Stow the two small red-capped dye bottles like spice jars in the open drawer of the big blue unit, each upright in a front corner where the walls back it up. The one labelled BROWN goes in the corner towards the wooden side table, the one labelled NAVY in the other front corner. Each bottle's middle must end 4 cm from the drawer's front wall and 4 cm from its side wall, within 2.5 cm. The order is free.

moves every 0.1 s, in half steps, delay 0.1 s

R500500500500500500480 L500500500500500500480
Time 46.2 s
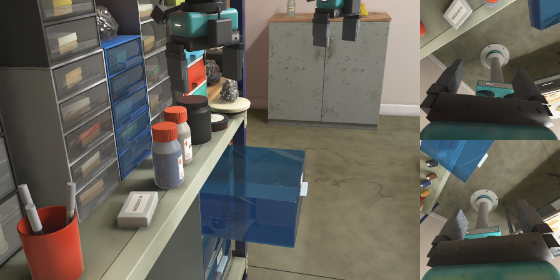C522 R574545502500600500580500560094 L499545418499600501580500560094

R492502495500496500500 L499498496501494502500
R479506489501492502500 L497496492501486504500
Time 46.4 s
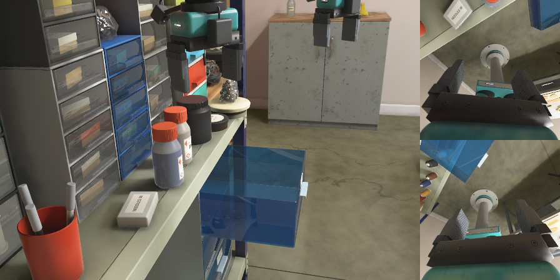C522 R574545501500600500579500561082 L499545417499600501579500561082

R456512478501488504500 L494494483503478503500
R436518466503484503500 L492490473504474505500
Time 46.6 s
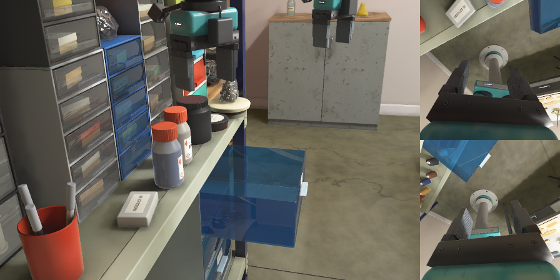C522 R567547498498600501575500566074 L498544415497600502572501569074

R419520455503482503500 L487484460505470507500
R414522453502482506500 L486482452505468507500
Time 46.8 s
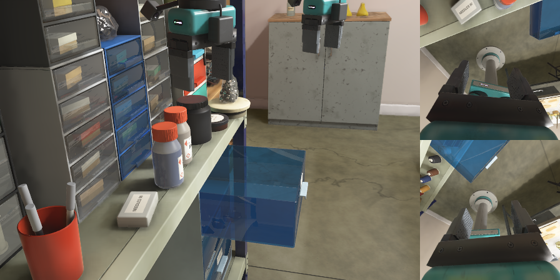C522 R558550493497600502571501571074 L496542410494600503563501577074

R407524451502480506500 L484480451505466507500
R410522452504478505500 L486482456505466507500
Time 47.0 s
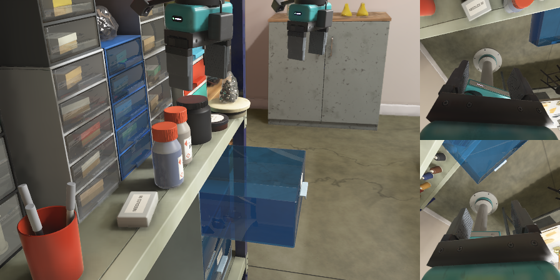C522 R548552488495600503565501576074 L495540405491599504553501585074

R410524452504478505500 L489486464505466507500
R410524452502476506500 L490488472505468507500
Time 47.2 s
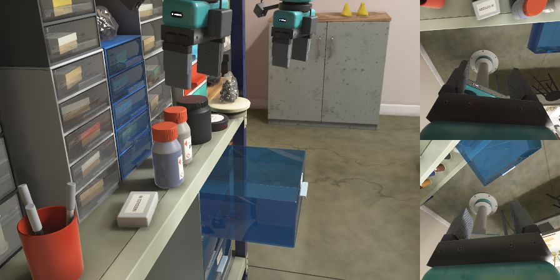C522 R541554484494600504560501580074 L494539402489599505544501590074

R410526452503476508500 L492492479503474508500
R409524450505478507500 L494496485502478506500
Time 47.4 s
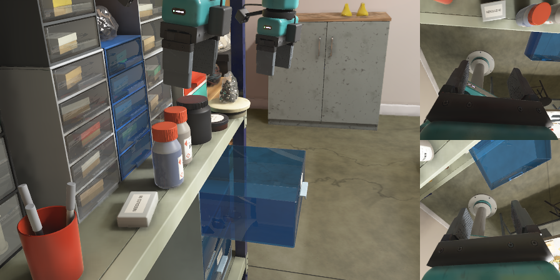C522 R530557479491600504552501585074 L493538400485599505535500594074

R412522452504480505500 L497496492501484504500
R409524450502478506500
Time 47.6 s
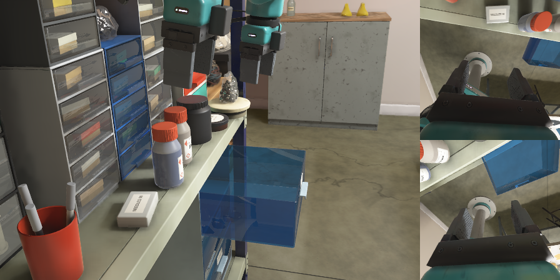C522 R520559474489599505545501589074 L492538399484599505528500596074

R410524452502480506500
R410524452503482503500
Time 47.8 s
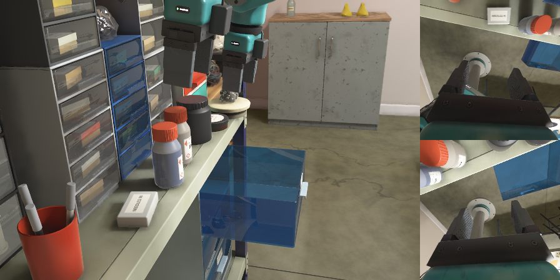C522 R510562469487599505538501592074 L492537399483599504528500596074

R419522455503484503500
R434518465501486504500
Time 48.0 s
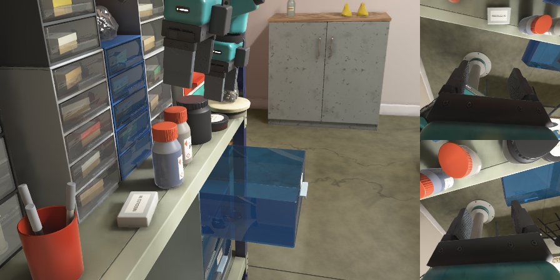C522 R501564464486599505532500595074 L492538399483599504528500596074

R450514474501492504500
R465510481
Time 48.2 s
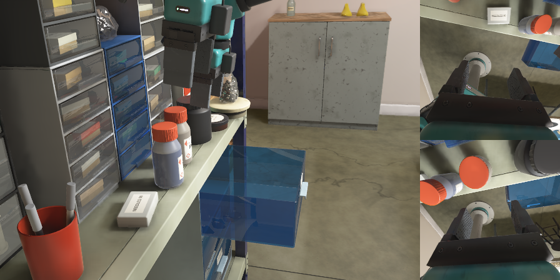C522 R495566461484599505529500596074 L492538399483599504528500596074

R483504489
hold
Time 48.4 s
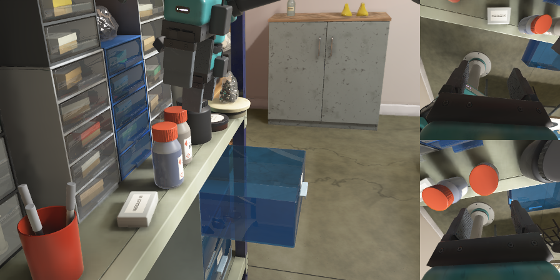C522 R493566460484599505529500596074 L492538399483599504528500596074

R500500500
hold
R500500500500498500496
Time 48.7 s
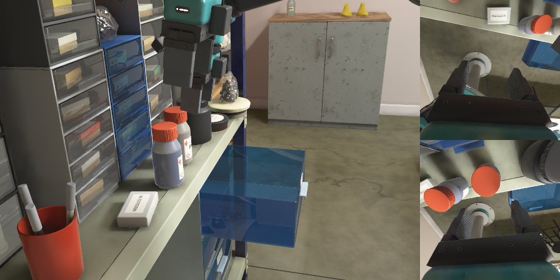C522 R493566460484599505529500596074 L492538399483599504528500596074

R492506503
R483514506500500500496
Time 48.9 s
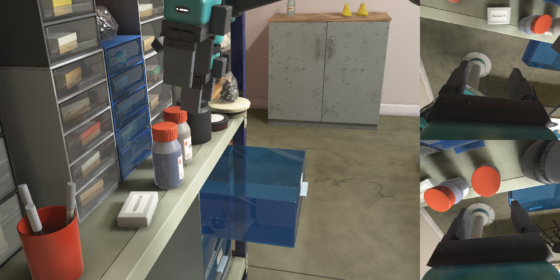C522 R492567460484599505528500596070 L492538399483599504528500596074

R471526509
R460532513500500500496
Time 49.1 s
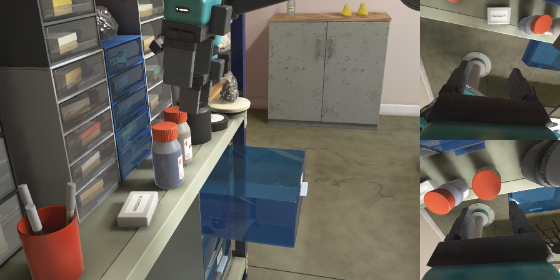C522 R490568461484599505528500596066 L492538399483599504528500596074

R456538514
R462534512498500501496
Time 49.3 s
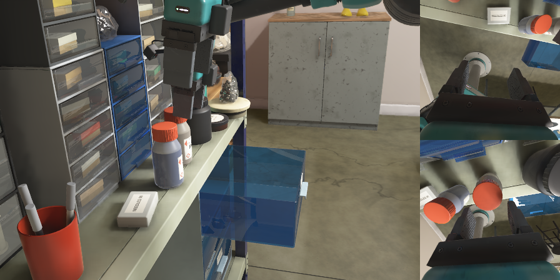C522 R486572462484599505528500596062 L492538399483599504528500596074

R471524509
R481514505501498502500
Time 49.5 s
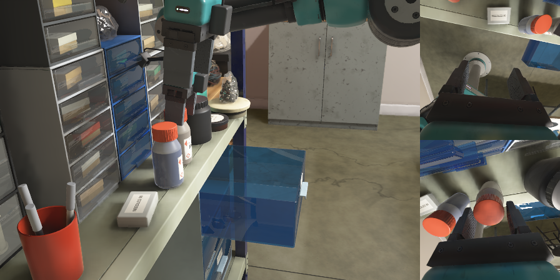C522 R481576464484599504528501596058 L492538399483599504528500596074

R490508502
R496502501
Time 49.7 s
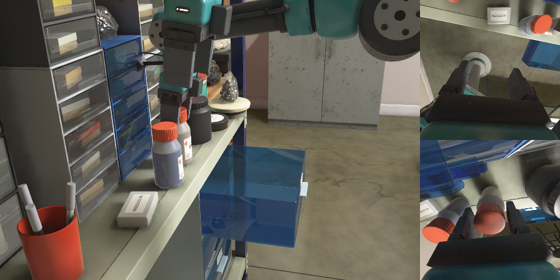C522 R480577464483599504527501596058 L492538399483599504528500596074

hold
R500500500500500500496
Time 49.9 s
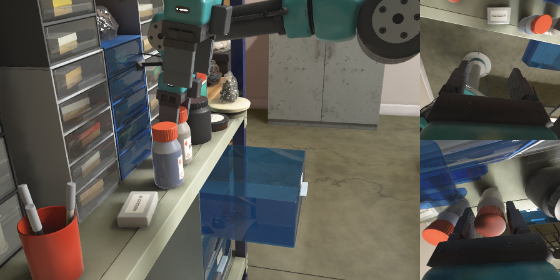C522 R480577464483598504527500596058 L492538399483599504528500596074

hold
R500500500500500500496
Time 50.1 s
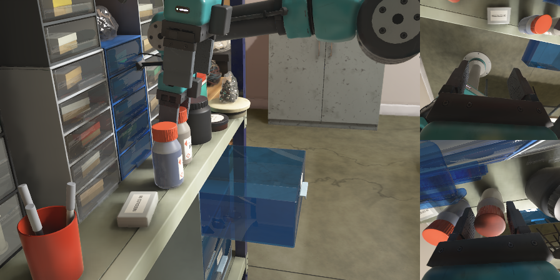C522 R480577464483599504527500596054 L492538399484599504528500596074

R500500500500500500496
hold
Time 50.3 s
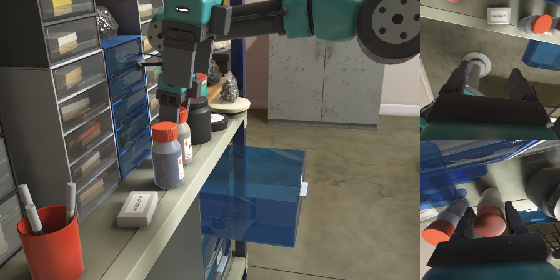C522 R480577464483598504527500596050 L492538399484599504528500596074

R500500500500500500496
hold
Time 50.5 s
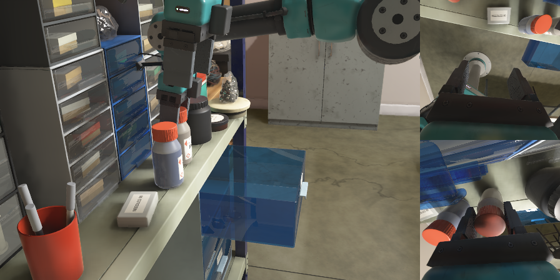C522 R480577464483598504527500596047 L492538399484599504528500596074

R500500500500500500496
hold
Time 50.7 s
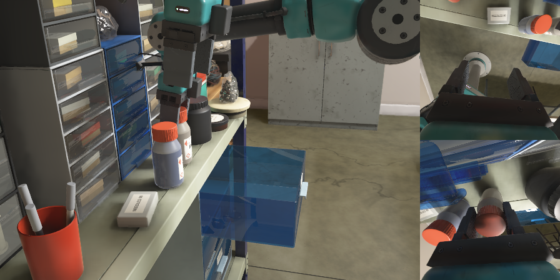C522 R480577464483598504527500596047 L492538399484599504528500596074

hold
hold
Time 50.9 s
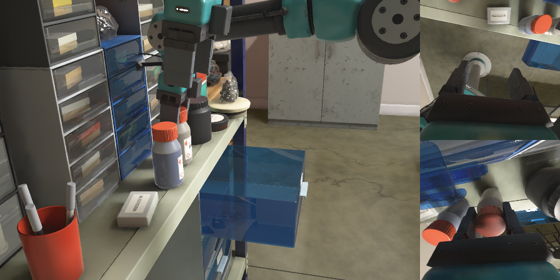C522 R480577464483598504527500596046 L492538399484599504528500596074

R500490500
R500476500
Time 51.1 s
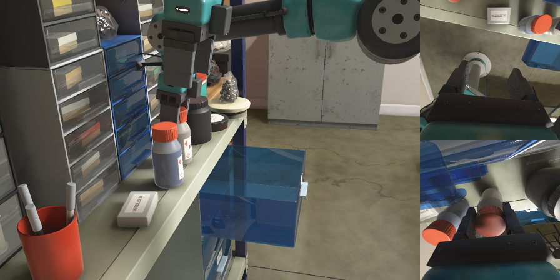C522 R480577464483599504527500596046 L492538399484599504528500596074

R500466500
R500466500
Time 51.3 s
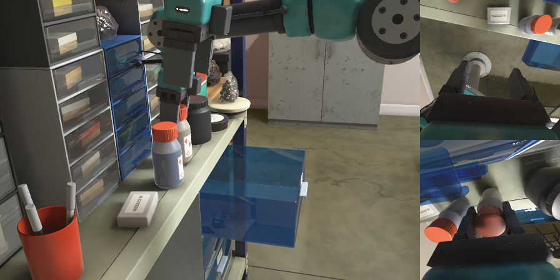C522 R480574464483598504527500596046 L492538399484599504528500596074

R500476500
hold
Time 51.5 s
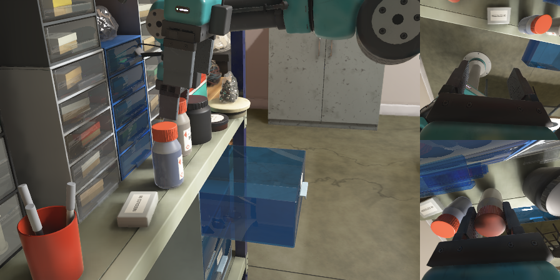C522 R480571464483598504527500596046 L492538399484599504528500596074

R500498500
hold
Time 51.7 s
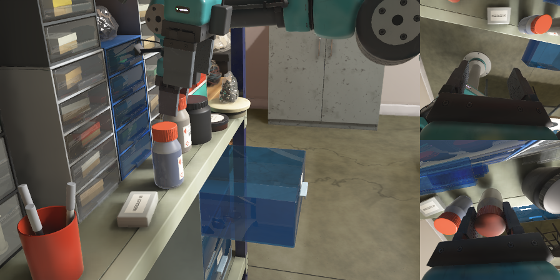C522 R480570464483599504527500596046 L492538399484599504528500596074

hold
R511498500
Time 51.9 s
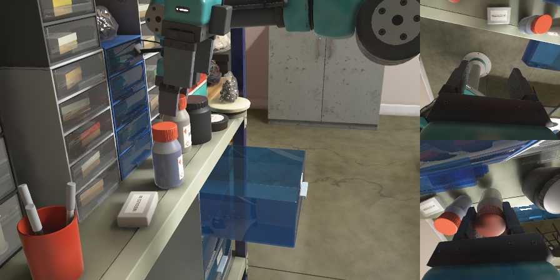C522 R480570464483599504527500596046 L492538399484599504528500596074

R526498501
R548498504
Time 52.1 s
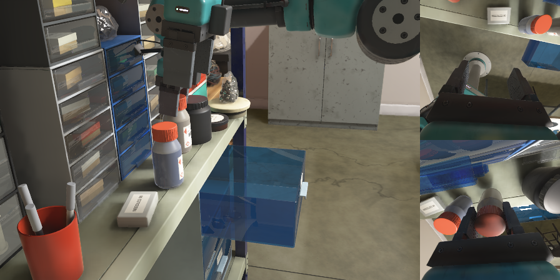C522 R483570464483598504527500596046 L492538399484599504528500596074

R567498503
R583498506
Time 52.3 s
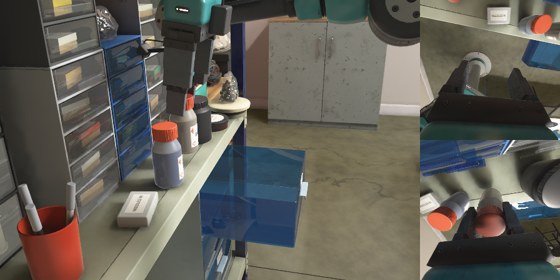C522 R490570465483598504527500596046 L492538399484599504528500596074

R594504517
R601510531499502498500
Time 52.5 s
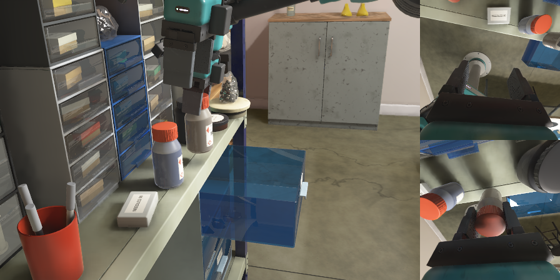C522 R497571465483598505527500596046 L492538399484599504528500596074

R593520549
R579528565
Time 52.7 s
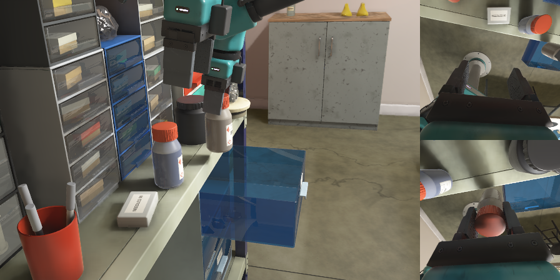C522 R510573471483598504528500596046 L492537399484599505528500596074

R566536580
R558538587 L501502502
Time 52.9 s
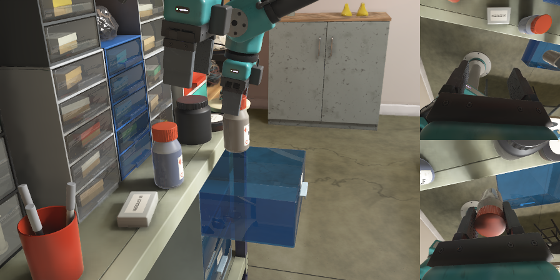C522 R516576476483599504528501596046 L492538399484599505528500596074

R552542589 L499512513
R550540588 L498522529
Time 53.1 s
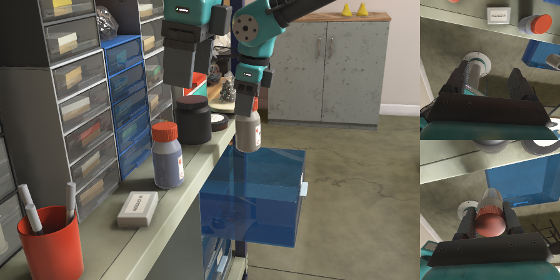C522 R522580486484599504528501596046 L492538399484599505528500596074

R550542588 L493540550
R550538588 L491554567502500499500
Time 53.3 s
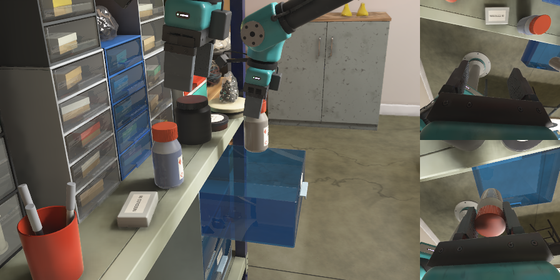C522 R528585496484599504528501596046 L492541403484599504528500596074

R552540588 L490562578
R552540588 L489562581
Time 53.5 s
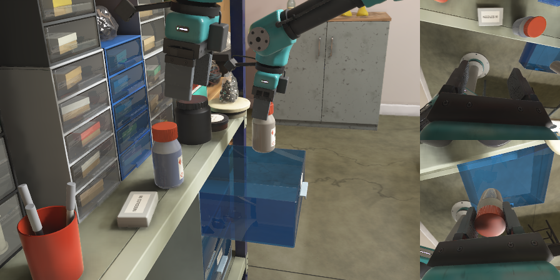C522 R534589506484599504528501596046 L491548411484599505528500596074

R550540590 L488566583
R549538586 L490562578
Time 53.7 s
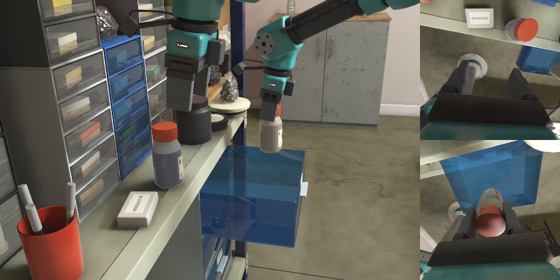C522 R540594515484599504528501596046 L490555420484599505528500596074

R542534574 L493554567
R537528561502502499500 L493544556
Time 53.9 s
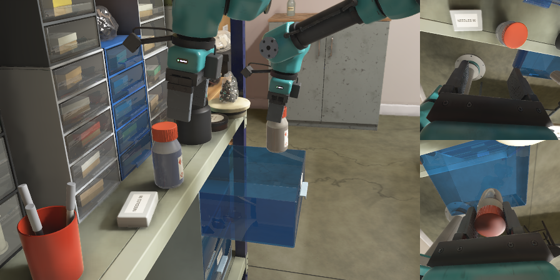C522 R545598524484599504528501596046 L489561429484599505528500596074

R524518542 L495530538
R513510525 L498518522
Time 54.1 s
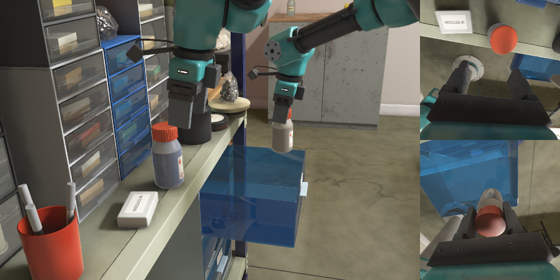C522 R549601530484599505529500596046 L489566434484599505528500596074

R507504512 L498508511
hold
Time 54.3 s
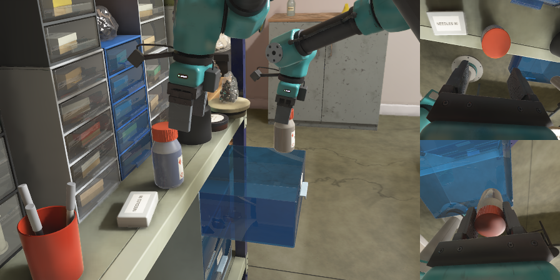C522 R550602532484599505529500596046 L488567436484599505528500596074

hold
R499500498 L497500499500500500496
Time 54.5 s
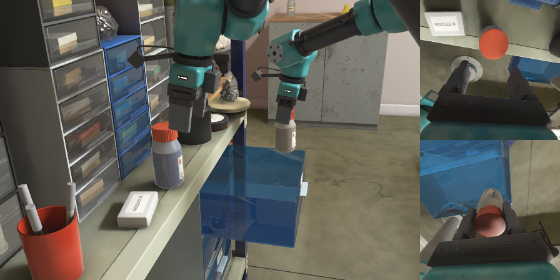C522 R550602533484599505529500596046 L488568436484599505528500596074

R502512499 L492506501
R503528501 L481514505500500500496
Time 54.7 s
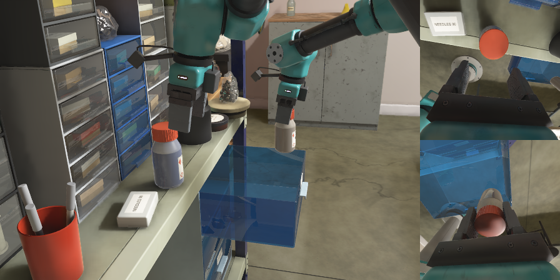C522 R550603532484599505529500596046 L488568436484599505528500596070

R503552503 L467524508
R504570505500498500500 L457532510500500500496
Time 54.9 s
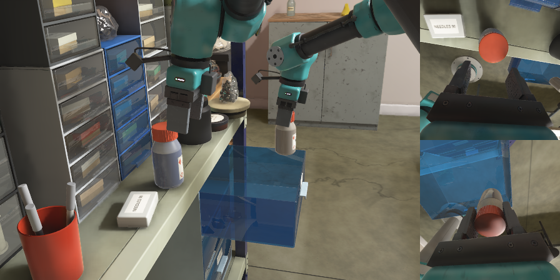C522 R551607533484599505529500596046 L485570437484599505528500596067

R506576504 L460532508
R508578504 L467526508500500500496
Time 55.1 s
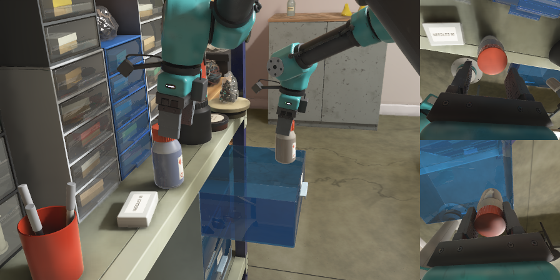C522 R551615533484599505528500596046 L480573438484599505528500596063

R506574504 L479518506
R506572504 L486510503500500500496
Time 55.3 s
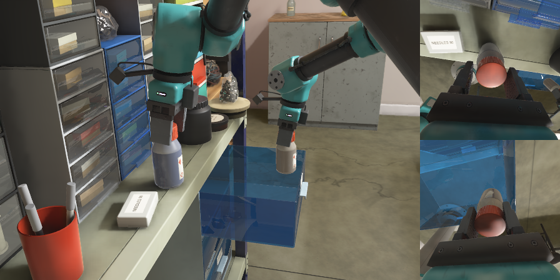C522 R552626534484599505528500596046 L477576439484599505528500596059

R506558504 L494504500
R503548503 L498502501500500500496
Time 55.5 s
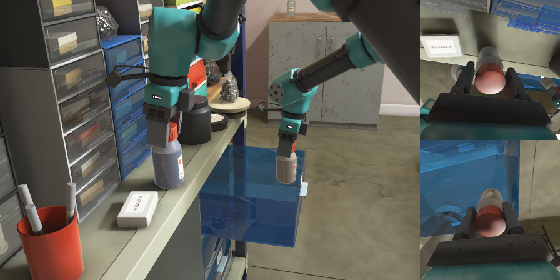C522 R552632534484599505528500596046 L476577439484599505528500596055

R501530502
R503520501 L500500500501500502496
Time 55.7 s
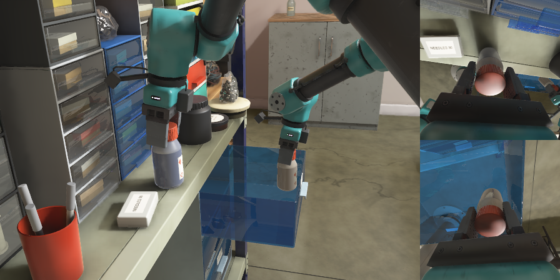C522 R553637534484599505528500596046 L476577439484599505528500596051

hold
R500502500 L500500500500500500496
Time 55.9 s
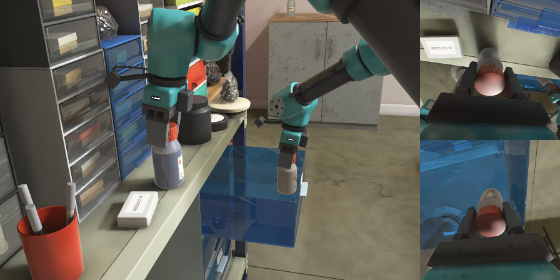C522 R553638535484599505528500596046 L476577439484599505528500596047

hold
hold
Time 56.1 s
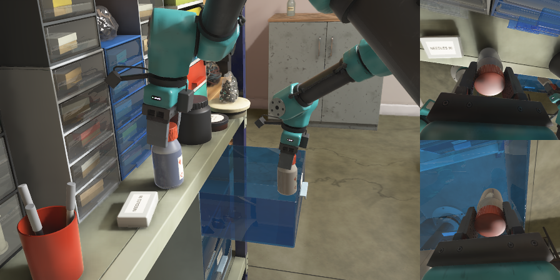C522 R553638535484599505528500596046 L476577439484599505528500596047

hold
hold
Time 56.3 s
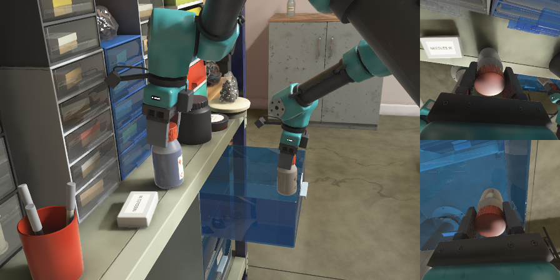C522 R553638535484599505528500596046 L476577439484599505528500596046

R500502500
R500506500
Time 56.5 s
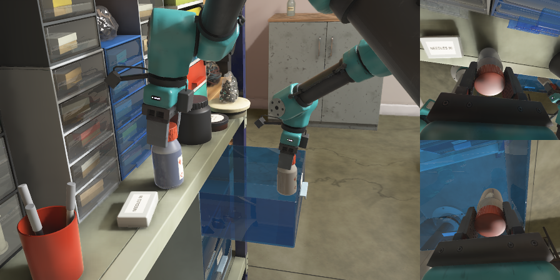C522 R553638535484599505528500596046 L476577439484599505528500596046

R500510500
R500510500
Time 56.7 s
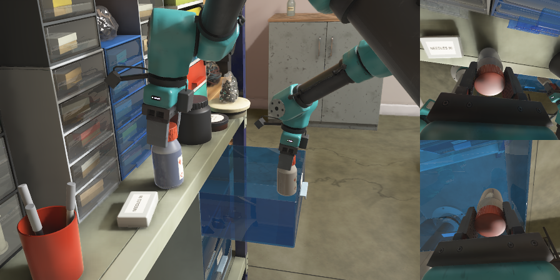C522 R553639535484599505528500596046 L476577439484599505528500596046

R502508499
R502508499
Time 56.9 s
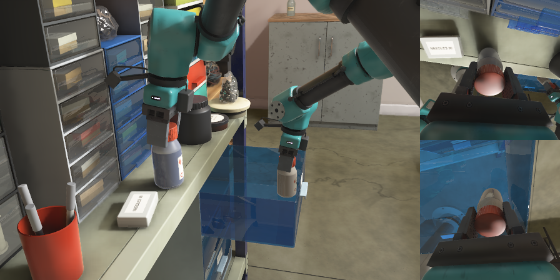C522 R553640535484599505528500596046 L476577439484599505528500596046

R500498500
hold
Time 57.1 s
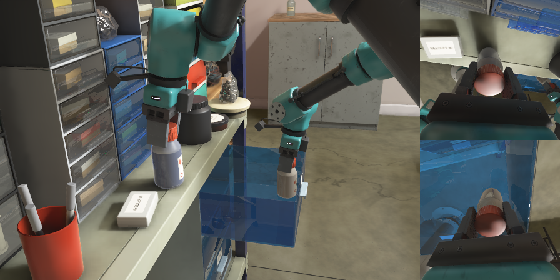C522 R553641535484599505528500596046 L476577439484599505528500596046

hold
R500500500
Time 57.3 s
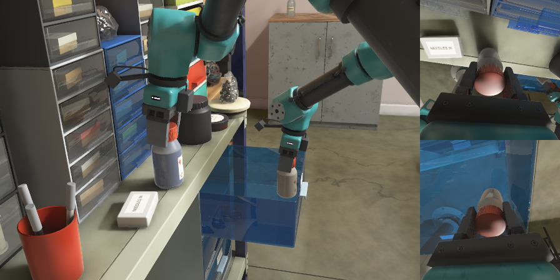C522 R553640534484599505528500596046 L476577439484599505528500596046

hold
hold
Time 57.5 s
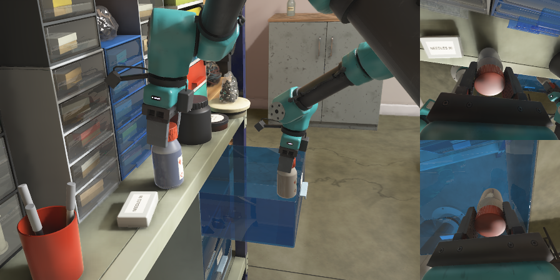C522 R553640535484599505528500596046 L476577439484599505528500596046

R500498500500500500510 L500484500
R500500500 L500470500
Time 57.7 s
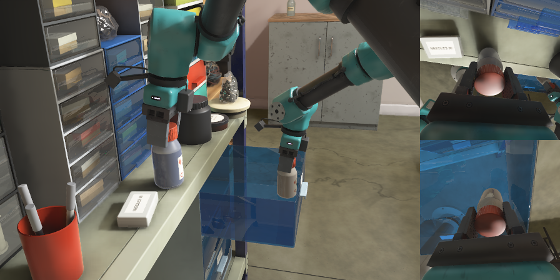C522 R553640535484599505528500596047 L476577439484599505528500596046

L500464500
L500470500
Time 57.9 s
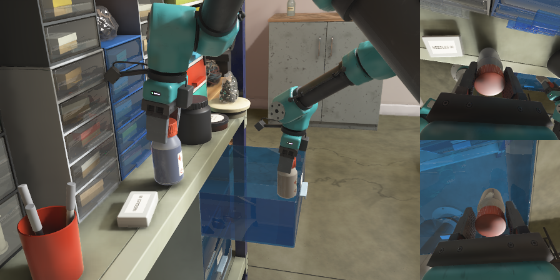C522 R553640535484599505528500596056 L476573439484599505528500596046

L500480500
hold
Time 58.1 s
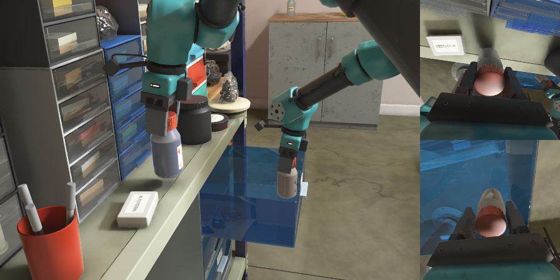C522 R553640535484599505528500596056 L476570439484599505528500596046

hold
hold
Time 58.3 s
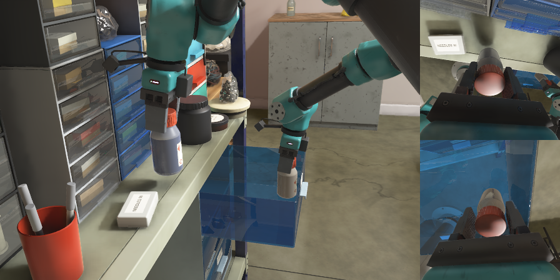C522 R553640535484599505528500596056 L476570439484599505528500596046

R500488500 L515500501
R500472500 L533500503
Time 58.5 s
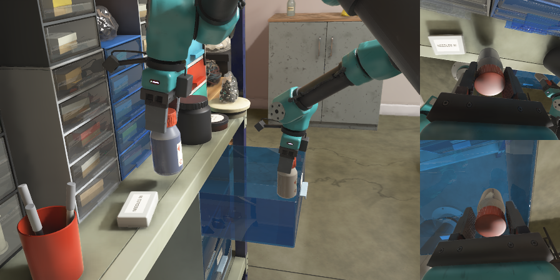C522 R553640534484599505528500596056 L476570439484599505528500596046

R500446500 L559498504
R503430501500500500518 L579500507
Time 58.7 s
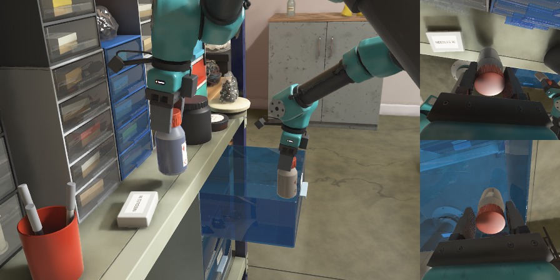C522 R553634534484599505528500596056 L483570440484599505528500596046

R514416508 L591504515
R527420516 L593512526
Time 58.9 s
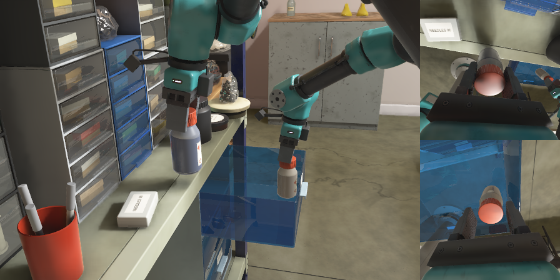C522 R553628535484599505528500596066 L490570441484598505528500596046

R546436528 L587524538
R563458537 L577534553
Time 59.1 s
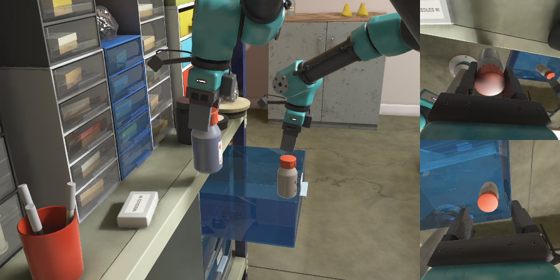C522 R557619537484599505528499596074 L501572444484599505528500596046

R560476535 L564542564
R549484529 L553546570
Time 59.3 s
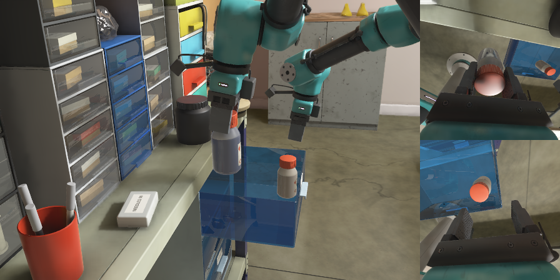C522 R565615541484599505528500596074 L509576450484599505528500596046

R535488521 L550550573
R522494513 L550548571500500500500
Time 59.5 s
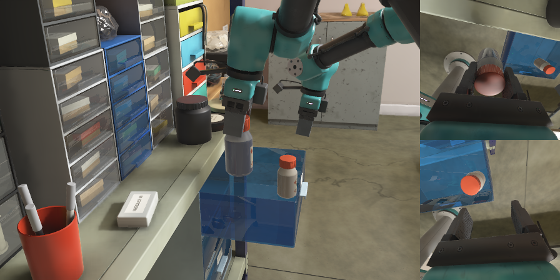C522 R569614544484599505528500596074 L515582458484599505528500596046

R508498505 L550548573
R503498501 L550548573
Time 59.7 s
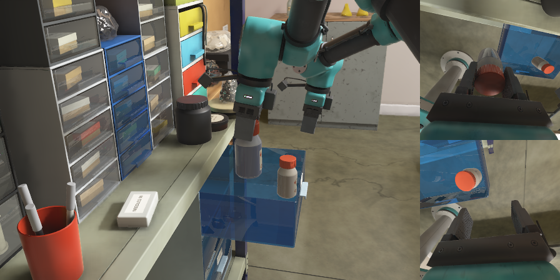C522 R571613545484599505528500596074 L520587465484599505528500596046

L550550571
L548548567
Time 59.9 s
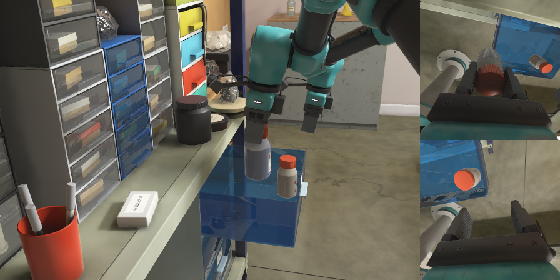C522 R571613545484599505528500596074 L526593473484599504528500596046

L542542561
L535530549
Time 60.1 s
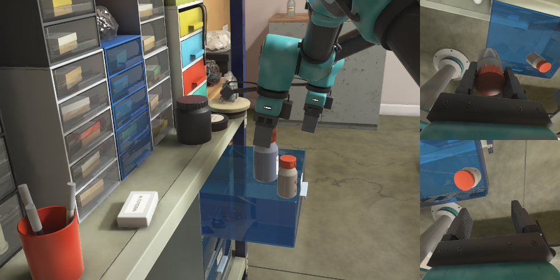C522 R571613545484599505528500596074 L531598480484599504528500596046

L525522533
L514514520
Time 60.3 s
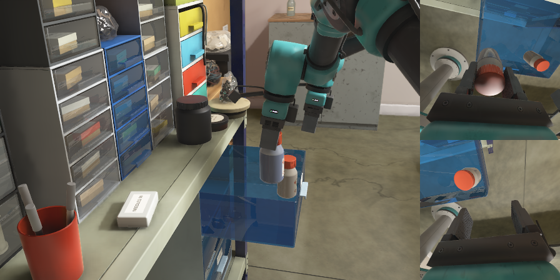C522 R571613545484599505528500596074 L535601485484599505528500596046

L506506511
hold
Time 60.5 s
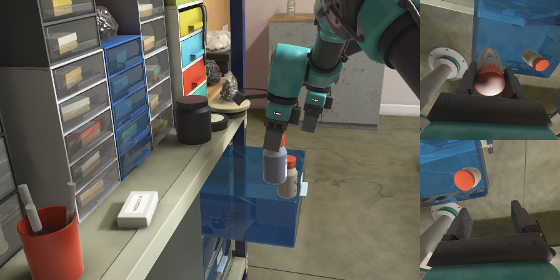C522 R571613545484599505528500596074 L536603487484599505528500596046

hold
L499512498
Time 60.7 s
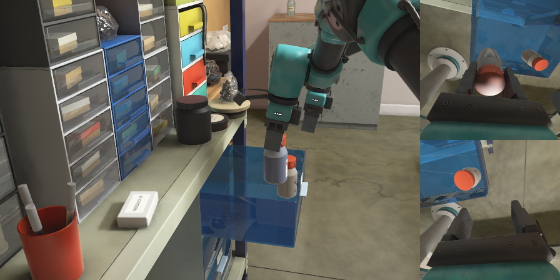C522 R571613545484599505528500596074 L536603487484599505528500596046

L501530497
L503552497
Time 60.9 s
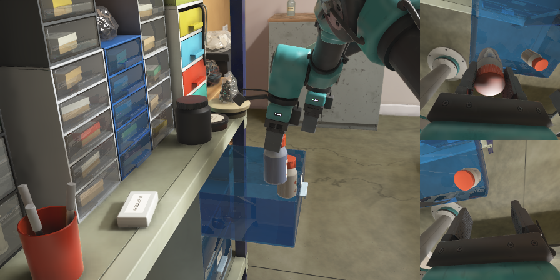C522 R571613545484599505528500596074 L536605487484599505528500596046

L502568495
L502578493
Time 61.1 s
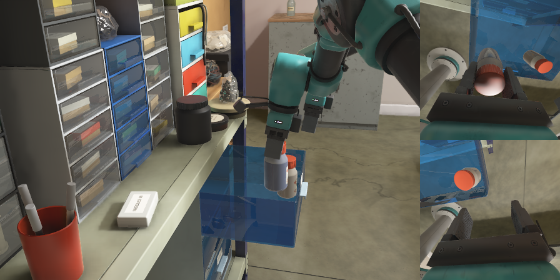C522 R571613545484599505528500596074 L537611487484599505528500596046

L502580495
L505574496
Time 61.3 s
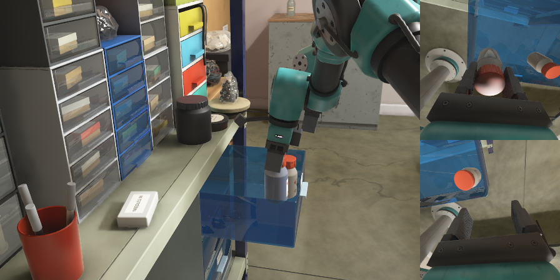C522 R571613545484599505528500596074 L537620486484599505528500596046

L504572494
L502562495
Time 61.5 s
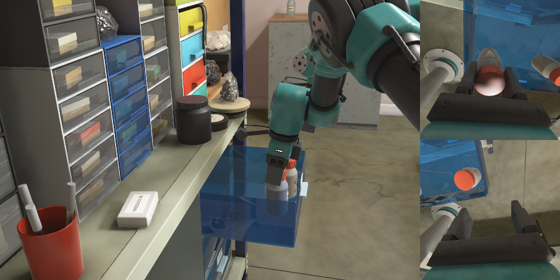C522 R571613545484599505528500596074 L537628486484599505528500596046

L501548497
L501532497
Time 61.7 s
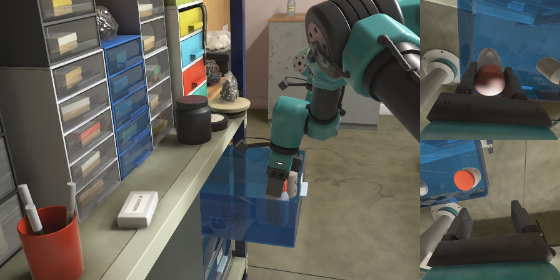C522 R571613545484599505528500596074 L537635485484599505528500596046

L501518497
L502508499
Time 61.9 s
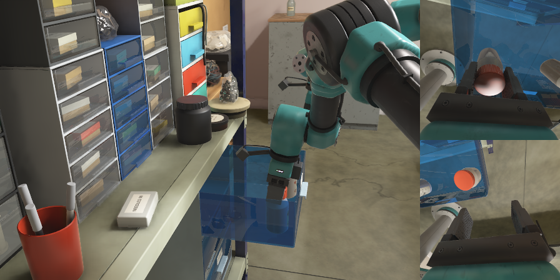C522 R571613545484599505528500596074 L537638485484599505528500596046

hold
L500500500
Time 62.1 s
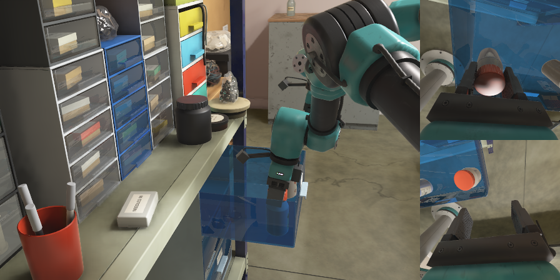C522 R571613545484599505528500596074 L538639485484599505528500596046

hold
hold
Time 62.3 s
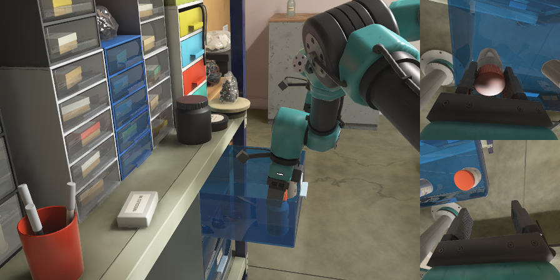C522 R571613545484599505528500596074 L538639485484599505528500596046

L500502500
L500506500
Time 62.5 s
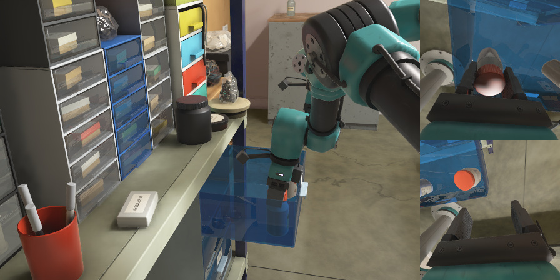C522 R571613545484599505528500596074 L538639485484599505528500596046

L500510500
L500508500
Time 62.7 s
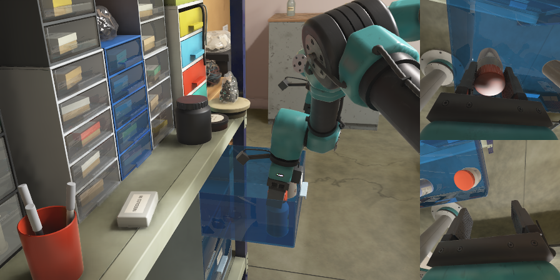C522 R571613545484599505528500596074 L538640485484599505528500596046

L500498500
hold
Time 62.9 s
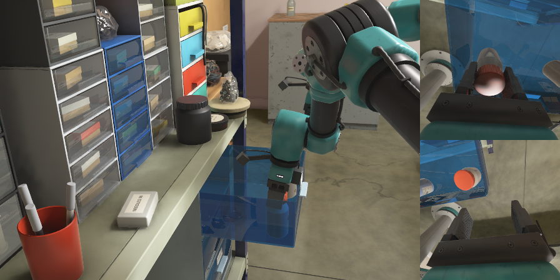C522 R571613545484599505528500596074 L538640485484599505528500596046

hold
L500500500
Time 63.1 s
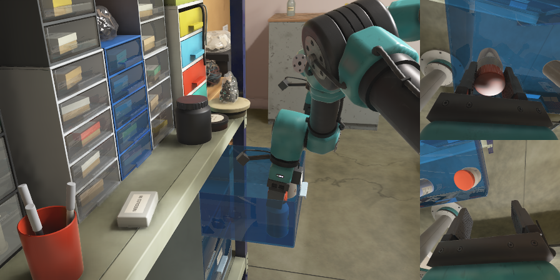C522 R571613545484599505528500596074 L538640485484599505528500596046

hold
hold
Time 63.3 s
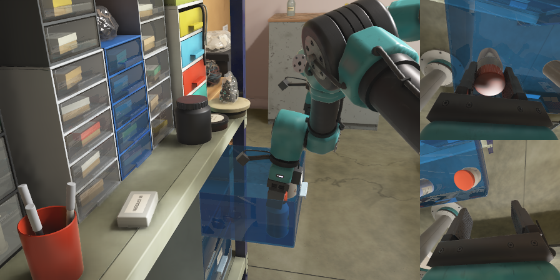C522 R571613545484599505528500596074 L538640485484599505528500596046

L500500500500500500510
hold
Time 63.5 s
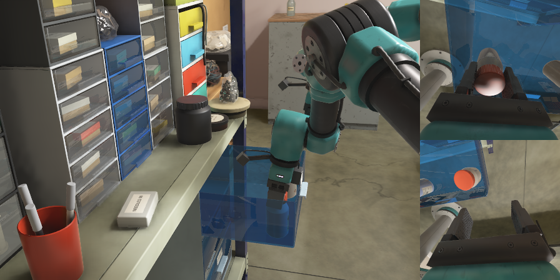C522 R571613545484599505528500596074 L538640485484599505528500596046

hold
hold
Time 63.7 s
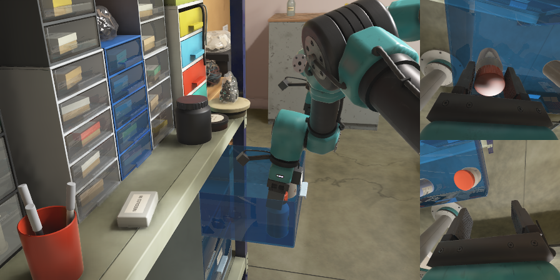C522 R571613545484599505528500596074 L538640485484599505528500596056

hold
L500492500
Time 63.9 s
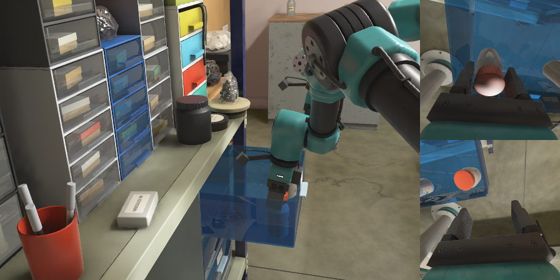C522 R571613545484599505528500596074 L538640485484599505528500596056

L500480500
L500458500
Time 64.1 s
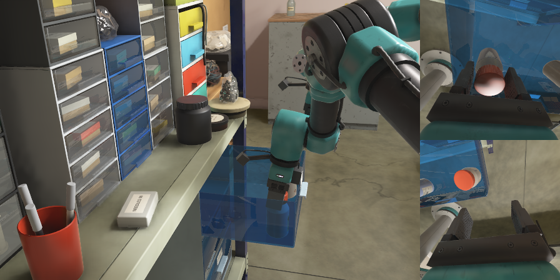C522 R571613545484599505528500596074 L538638485484599505528500596056

L500438500498500501517
L500424500
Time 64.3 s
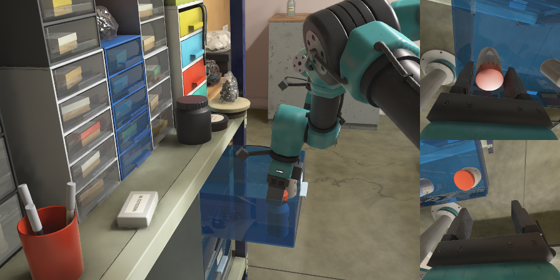C522 R571613545484599505528500596074 L538634485484599505528500596056

L500422500
L500428500
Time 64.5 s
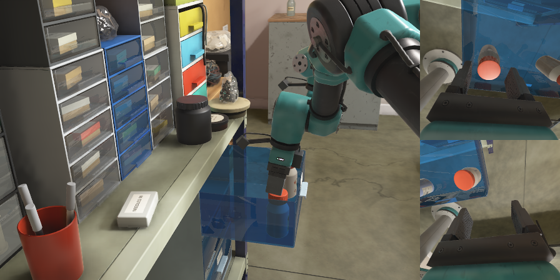C522 R571613545484599505528500596074 L538625485484599504528501596072

L500442500
L500460500
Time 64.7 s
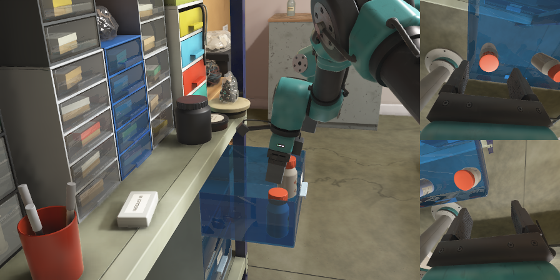C522 R571613545484599505528500596074 L538618485484599504528500596073

L500474500
L500488500
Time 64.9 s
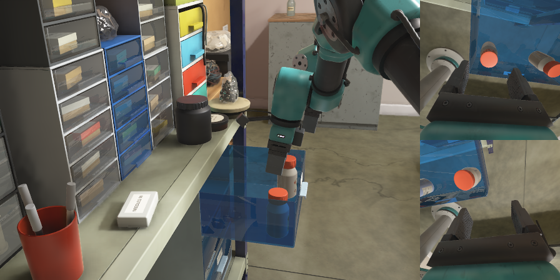C522 R571613545484599505528500596074 L538614485484599504528501596073

hold
hold
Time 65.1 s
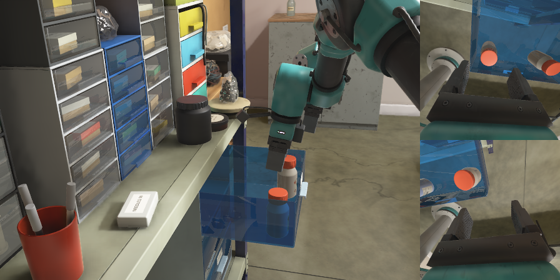C522 R571613545484599505528500596074 L538613485484599504528501596073

hold
hold
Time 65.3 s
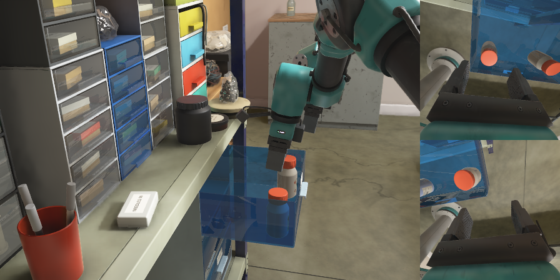C522 R571613545484599505528500596074 L538613485484599504528501596073

hold
hold
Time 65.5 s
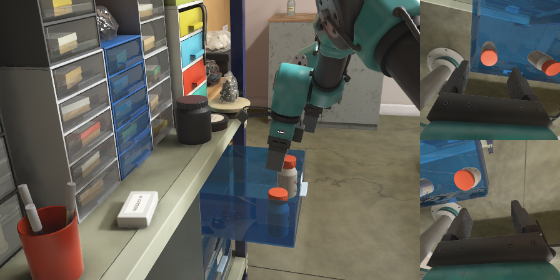C522 R571613545484599505528500596074 L538613485484599504528501596073

hold
hold
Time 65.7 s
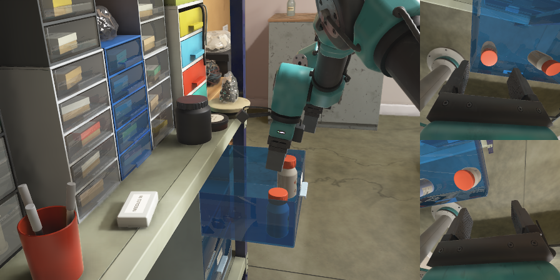C522 R571613545484599505528500596074 L538613485484599504528501596073

hold
hold
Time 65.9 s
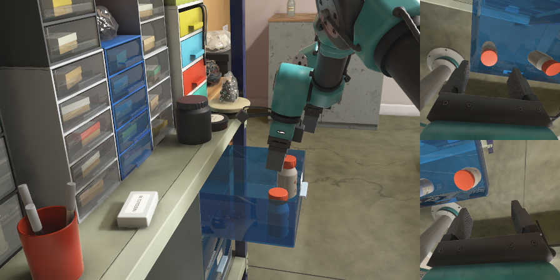C522 R571613545484599505528500596074 L538613485484599504528501596073

done
